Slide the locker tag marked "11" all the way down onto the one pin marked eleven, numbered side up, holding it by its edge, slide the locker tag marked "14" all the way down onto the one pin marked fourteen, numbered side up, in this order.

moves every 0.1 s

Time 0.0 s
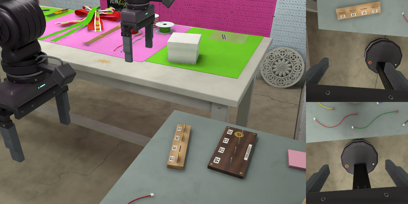C530 R447586363500600500456500410110e396500309 L488582456500600500456500410110e430508502

R498499499 L498499500
R498497500 L498496500
R499490500e501491501 L498489499e502490498
R499481500e501483501 L498481499e502481498
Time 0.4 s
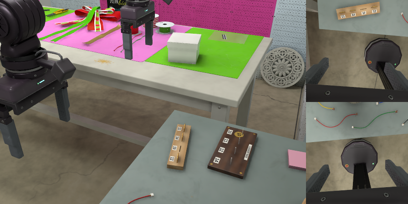C530 R447583363500600500456500410110e396498309 L488579456500600500456500410110e430506502

R498476499e501479501 L498476500e502477498
R498475499e500478501 L498475500e501477498
R498477500e501479502 L499477499e502478498
R498482500e502481501 L499482499e503481499
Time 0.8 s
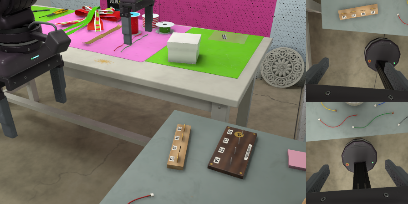C530 R447573363500600500456500410110e396489309 L488569456500600500456500410110e430496502

R499490499e504486500 L498489500e503486501
R499497499 L498496500
hold
hold
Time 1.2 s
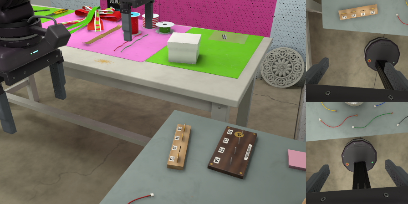C530 R447572363500600500456500410110e396485309 L488567456500600500456500410110e430493502

hold
hold
L501504498500505499500e501494495
L505510496500511498500e500489491
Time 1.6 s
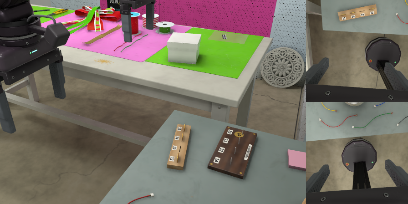C530 R447571363500600500456500410110e396485309 L489569456501600500451500413110e430492502

L511518493499521497500e503486487
L517526491499530496500e510492488
L522534489500538495500e522505492
L524540488500544494500
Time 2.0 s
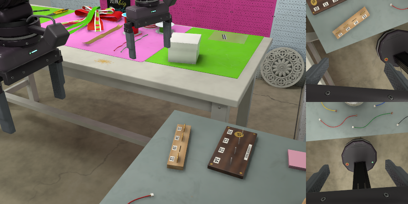C530 R447571363500600500456500410110e396485309 L498582452506600498415504447110e434490497

L523543489501546494500
L521543492502546493500
L518542495503546491500
L516540498504545488500
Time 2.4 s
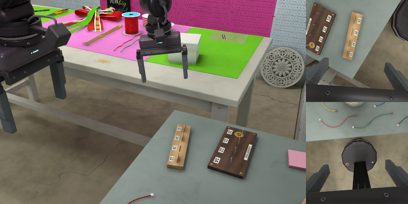C530 R447571363500600500456500410110e396485309 L508601449514599495402514514110e445493493

L513538503505543484500e510510499
L511535507506541481500e505510504
L509530509508537478500e501512509
L507526510509533476460e500513510
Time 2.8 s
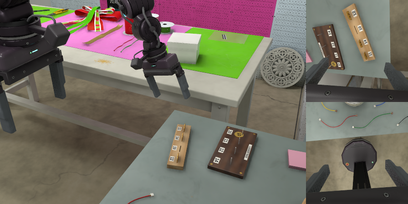C530 R447571363500600500456500410110e396485309 L513616452538592490435534568110e447498494

L506523511509529475460e501514509
L505520511510525475460
L504518509511521476500
L504515509511518478460
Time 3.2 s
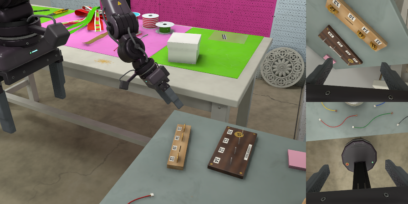C530 R447571363500600500456500410110e396485309 L516626456563576485478537590087e448505498

L503514509511515479460
L502514508511513480460
L502513508511511481500
L502513507510510482500
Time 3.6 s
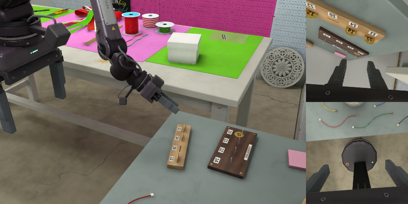C530 R447571363500600500456500410110e396485309 L517632460580558482505524597040e449520504

L502513506510509484500
L502512507511507485500
L502512506510506487500
L501512504508505489500
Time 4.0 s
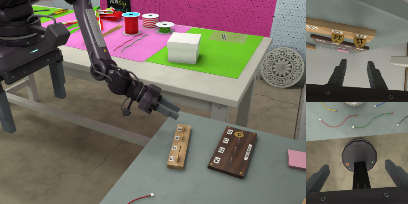C530 R447571363500600500456500410110e396485309 L519638463588543481518506598040e433546514

L500508500506504492500
L500506498504503496500
hold
L499500500
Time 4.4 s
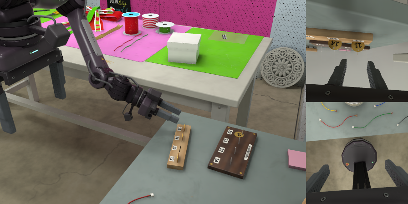C530 R447572363500600500456500410110e396485309 L519641463590539480522500598040e427556515

L498498500500500499500
hold
hold
hold
hold
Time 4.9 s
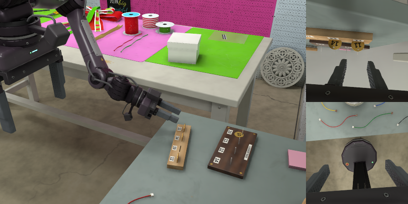C530 R447571363500600500456500410110e396485309 L519641463590539480522500598040e426556515

hold
L498498499
hold
hold
hold
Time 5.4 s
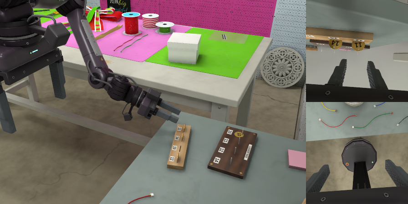C530 R447571363500600500456500410110e396485309 L519640462590539480522500598040e426556515

L502504499
L506510499
L508514498
L508514498
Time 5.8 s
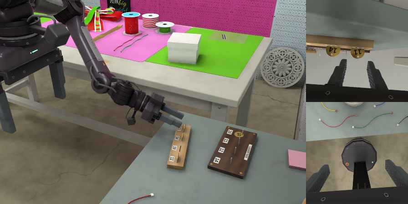C530 R447571363500600500456500410110e396485309 L522646462590539480522500598040e424562513

L507512498
L506510498
L503507498
L501504499
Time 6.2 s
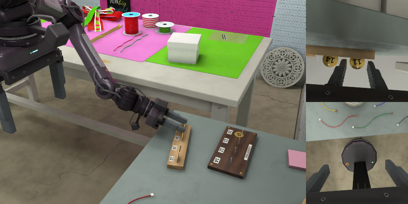C530 R447571363500600500456500410110e396485309 L525650461590539480522500598040e423569510

L500501499
hold
hold
L499499500500500500474
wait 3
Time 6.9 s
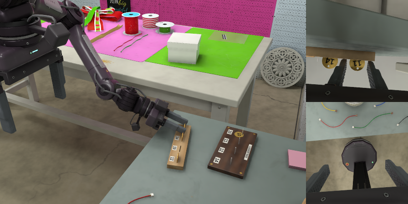C530 R447571363500600500456500410110e396485309 L525650461590539480522500598037e423569510

hold
hold
hold
hold
L498492500
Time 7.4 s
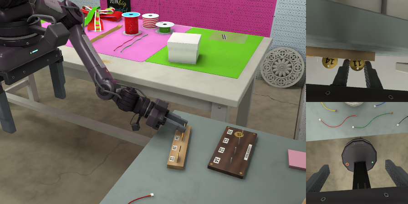C530 R447571363500600500456500410110e396485309 L525650461590539480522500598029e423569510

L499485500500500501500
L501478498496498503500
L504475497490495505500
L509480495483491508500
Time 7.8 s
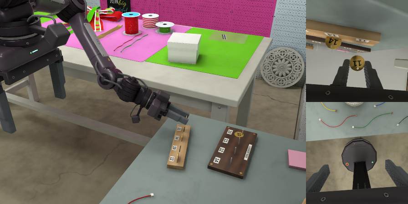C530 R447571363500600500456500410110e396485309 L527641461589542480516512598029e426560513

L512488493477487512500
L515494492471483515500
L518497491467480517500
L519499491466477518500
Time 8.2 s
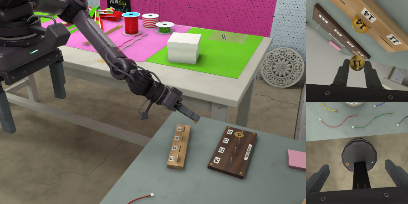C530 R447571363500600500456500410110e396485309 L535639457582554482482554582029e427561512

L519499490467475519500
L519499490467473518500
L519499490468472518500
L518500490469471518500
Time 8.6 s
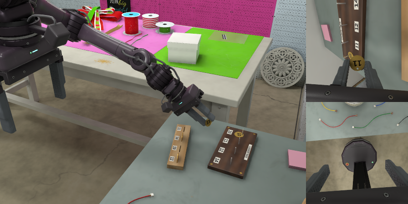C530 R447571363500600500456500410110e396485309 L545639453572567484439573531029e428575505

L518500489471469518500
L519500489472467517500
L519500489474466517500
L518500490475466517500
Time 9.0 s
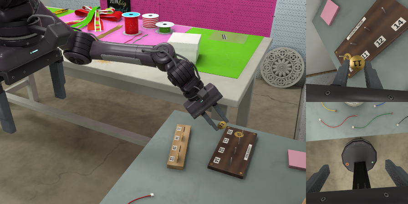C530 R447571363500600500456500410110e396485309 L554640448560579487422553467029e437588487

L519499490476464516500
L519500490478463516500
L518500490481463515500
L516501491484466513500
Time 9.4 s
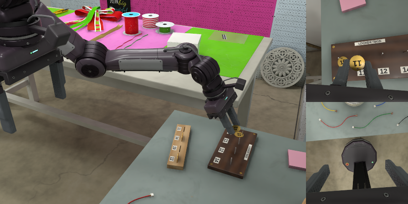C530 R447571363500600500456500410110e396485309 L563641444546588490448517417029e450590467

L513503492487470511500
L510505494491476508500
L506506497494483506500
L502507498497491503500
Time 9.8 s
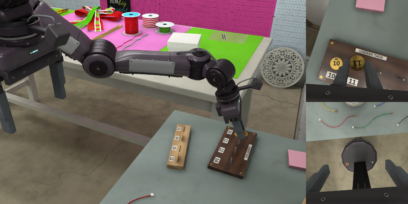C530 R447571363500600500456500410110e396485309 L567644442538592491476500403029e458585457

L500506500499496500500
L499504500
L498500500500500500500
hold
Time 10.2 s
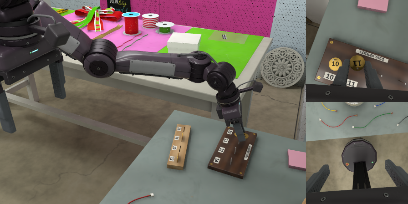C530 R447571363500600500456500410110e396485309 L568646442538592492478500402029e459585456

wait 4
L497498500
hold
hold
hold
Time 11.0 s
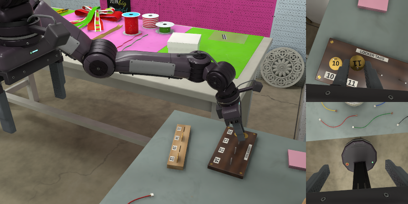C530 R447571363500600500456500410110e396485309 L567646442538592492478500402029e459585456

L499501499
L499503499
L498503499
L498501499
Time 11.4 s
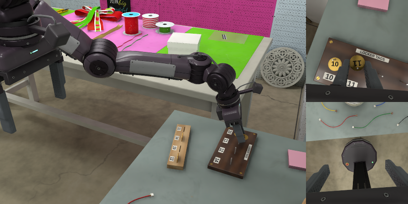C530 R447571363500600500456500410110e396485309 L568647442538592492478500402029e459584456

L498501499
L498501500
L498500500
L498500500
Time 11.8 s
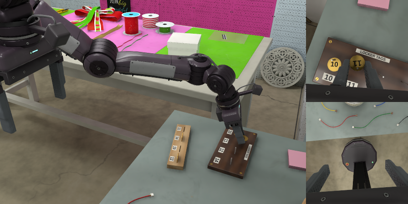C530 R447571363500600500456500410110e396485309 L568648442538592492478500402029e459584456

hold
hold
hold
L498499499
L498500499
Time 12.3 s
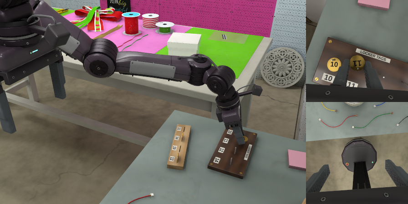C530 R447571363500600500456500410110e396485309 L568649442538592492478500402029e459584456

L498502499
L498504500
L498504500
L498503499
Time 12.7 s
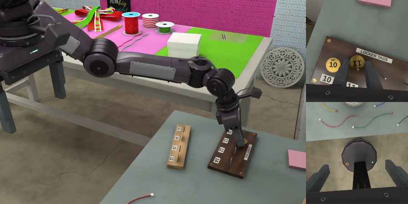C530 R447571363500600500456500410110e396485309 L568651442538592492478500402029e459584456

L498502499
L498500499500500500510
L498499500500500500507
hold
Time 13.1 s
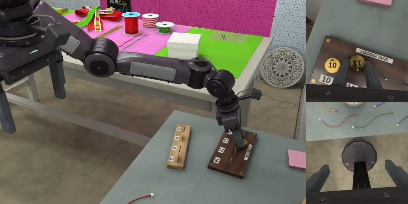C530 R447571363500600500456500410110e396485309 L568652442538592492478500402029e460584455

hold
hold
hold
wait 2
L497493499
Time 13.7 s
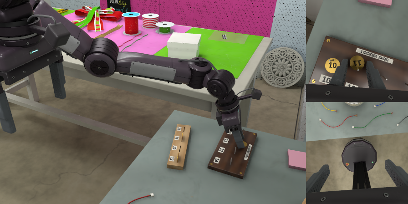C530 R447571363500600500456500410110e396485309 L568652442538592492478500402036e460584456

L497486499
L496477500501503499500
L494473500502507497504
L490478501506515494500
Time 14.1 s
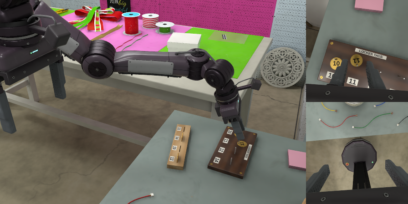C530 R447571363500600500456500410110e396485309 L566642442540591491470504405036e457586457

L485487502510523492500
L481494503514530489500
L478497504517535486500
L476499503519537485500e472505539
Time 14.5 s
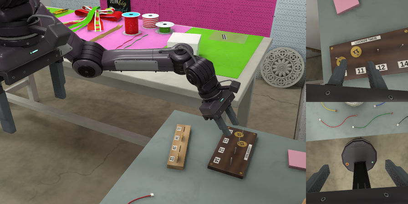C530 R447571363500600500456500410110e396485309 L558640443552585490434533433040e447591470

L475499503521538485500e472499542
L476500502523537484500
L476500502525535484500
L476500503526534483500
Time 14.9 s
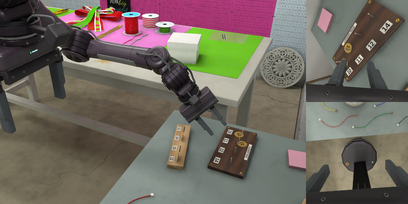C530 R447571363500600500456500410110e396485309 L548640445565575486424565493040e435587490

L476500503527533483500
L476500503529531483500
L476499503530530482500
L476500503531529482500
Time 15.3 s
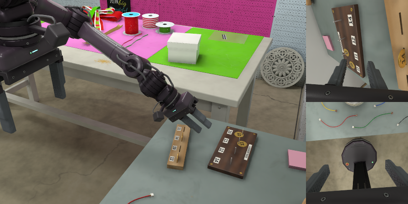C530 R447571363500600500456500410110e396485309 L537641446576563483455570555040e430572506

L476500503532527481500
L477499503532524482500
L479499503531521483500
L481499503530519483500
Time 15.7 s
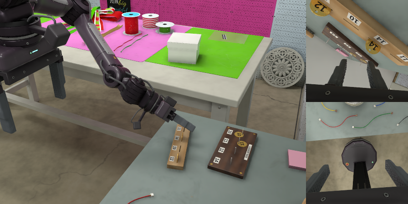C530 R447571363500600500456500410110e396485309 L528642447585550481497539592040e431562511

L482499503528517484500
L485499502523513487500
L489499501518509490500
L492499501513506493500
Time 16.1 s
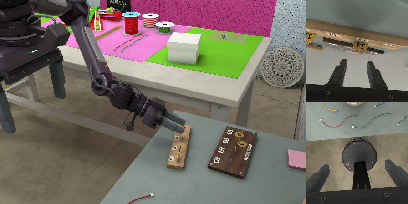C530 R447571363500600500456500410110e396485309 L522642448589541480519506598040e430563511

L494499500508504495500
L496499500504502497500
hold
hold
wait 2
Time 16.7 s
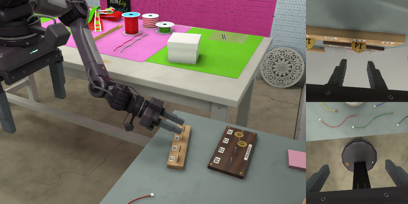C530 R447571363500600500456500410110e396485309 L521642449590539480522500598040e429564511

L499499499
L500499499
hold
L499499500
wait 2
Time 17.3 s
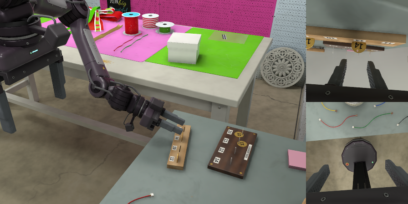C530 R447571363500600500456500410110e396485309 L521642449590539480522500598040e429564511

L499503500
L500508500
L501512499
L500513499
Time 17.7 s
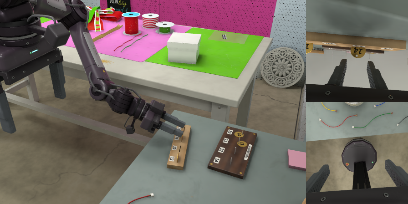C530 R447571363500600500456500410110e396485309 L522645449590539480522500598040e428567509

L499512499
L500509499
L499506499
L499503500
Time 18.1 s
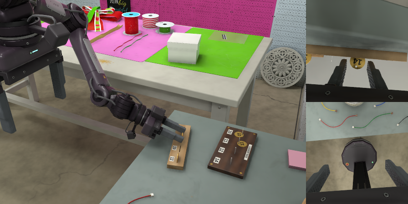C530 R447571363500600500456500410110e396485309 L522650448590539480522500598040e427571507

L499501500500499500500
L499499500
hold
L499498500500500500475
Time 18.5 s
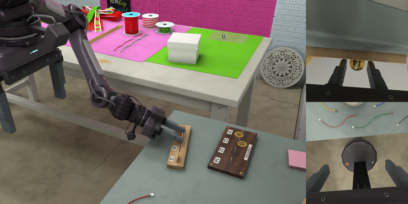C530 R447571363500600500456500410110e396485309 L522650448590539481521500598040e427572507

hold
hold
hold
hold
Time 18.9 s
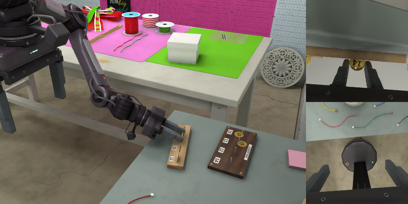C530 R447571363500600500456500410110e396485309 L522650449590539481521500598029e427572507

hold
hold
hold
L499492499
L499485499
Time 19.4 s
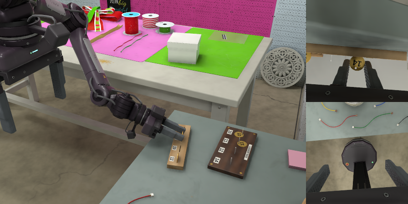C530 R447571363500600500456500410110e396485309 L523648448590539481521501598029e427571508

L501478497495498503500
L503475495490495506500
L507480492483492510500
L510489489476489513500
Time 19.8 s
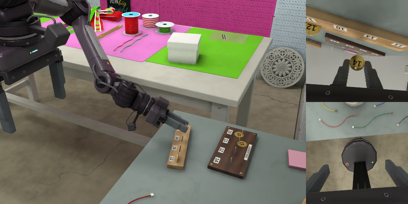C530 R447571363500600500456500410110e396485309 L525640446587545480510522597029e430563511

L513495487472485516500
L514498485470482518500e499514494
L515499483468479520500
L516500484467477521500
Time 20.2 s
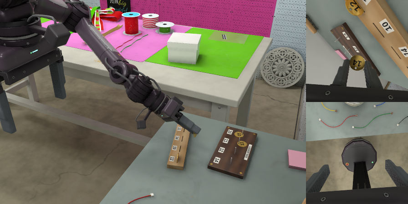C530 R447571363500600500456500410110e396485309 L533639439578559480472562574029e430567508

L516500483468474521500
L516500483469472522500
L516500482470471522500
L516500482471469522500
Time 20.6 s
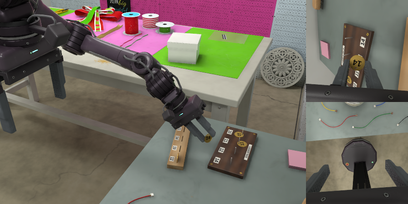C530 R447571363500600500456500410110e396485309 L541640432565574480429568519029e432584496

L516500481473467522500
L516500482475467522500
L516500482477466522500
L516500482479464521500
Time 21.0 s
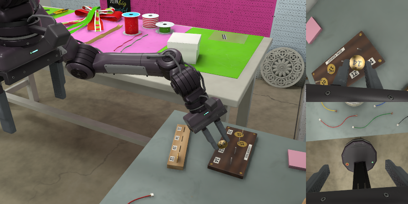C530 R447571363500600500456500410110e396485309 L549640424548585479418536456029e442594472

L514501483482466520500
L512502485485469518500
L509505488489475514500
L506507491493481510500
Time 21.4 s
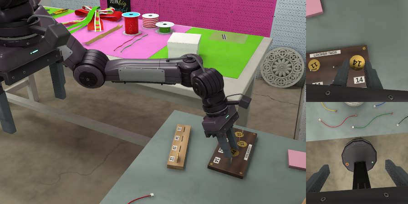C530 R447571363500600500456500410110e396485309 L554643418535591479440504420029e452592454

L503508496496489506500
L501508499498495502500
hold
hold
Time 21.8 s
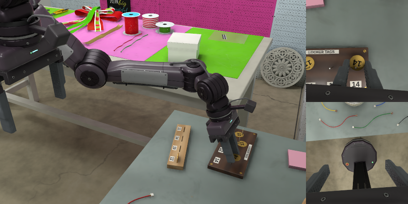C530 R447571363500600500456500410110e396485309 L555646417533592479447499415029e454590451

hold
hold
L498501500
L498503500
L498503499
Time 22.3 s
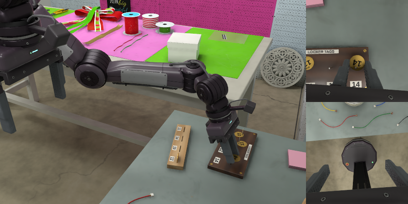C530 R447571363500600500456500410110e396485309 L555647417533592479446500416029e454591451

L499502499
L499501500
L498500500
L498500500
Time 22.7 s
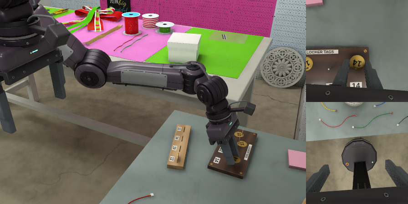C530 R447571363500600500456500410110e396485309 L555648417533592479447500415029e454591451

L498501500
hold
hold
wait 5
L498499499
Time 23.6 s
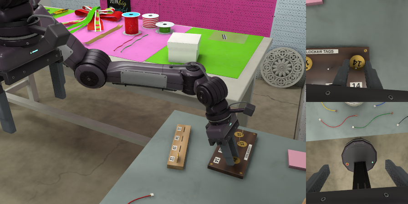C530 R447571363500600500456500410110e396485309 L555649417533592479447500415029e454591451

L498501499
L498503499
L498504500
L498504500
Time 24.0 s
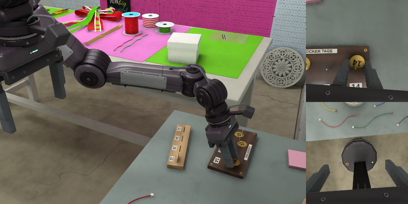C530 R447571363500600500456500410110e396485309 L555651417533592479447500416029e454591452

L498503500
L498502500
L498501500500500500510
L498500500500500500507
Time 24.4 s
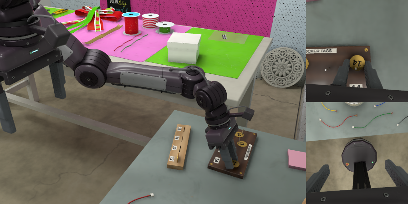C530 R447571363500600500456500410110e396485309 L555652417533592479446500416029e454591452

hold
hold
hold
hold
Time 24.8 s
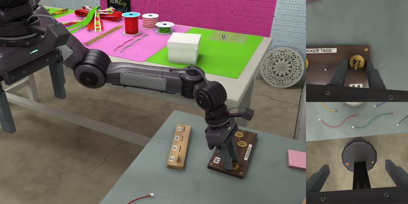C530 R447571363500600500456500410110e396485309 L555652417533592479446500416036e454591452

hold
hold
L499493499
L498486499
L497477500
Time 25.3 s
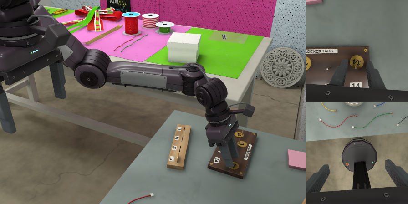C530 R447571363500600500456500410110e396485309 L555648417533592479447500415036e454591452

L495471500500500499500
L490473500500500497500
L485479501499500496531
L482482502499499495500
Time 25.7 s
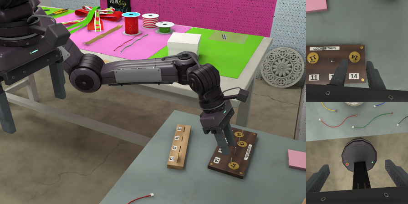C530 R447571363500600500456500410110e396485309 L551638418538590478447502415036e449594452

L480483504499499494500e477515501
L479485503498500493500e475516502
L479486503498500493500
L480487503499499494500
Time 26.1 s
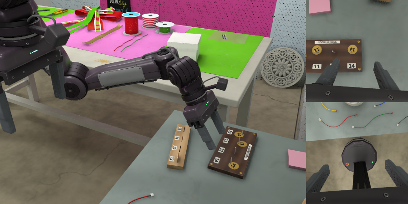C530 R447571363500600500456500410110e396485309 L542631419547585476448505415067e438601453

L484489503499499495500
L489493502499500497500
L493495500500501498500
hold
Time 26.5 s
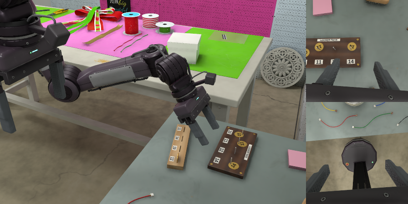C530 R447571363500600500456500410110e396485309 L538629420551583476448507415067e432604455

hold
hold
hold
hold
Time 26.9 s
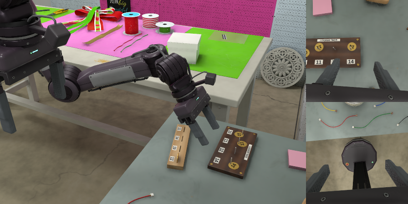C530 R447571363500600500456500410110e396485309 L538629420551583476448507415067e432604455

hold
hold
hold
hold
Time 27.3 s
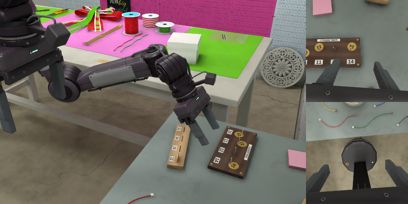C530 R447571363500600500456500410110e396485309 L538629420551583476448507415067e432604455

hold
hold
hold
hold
L498499500
done
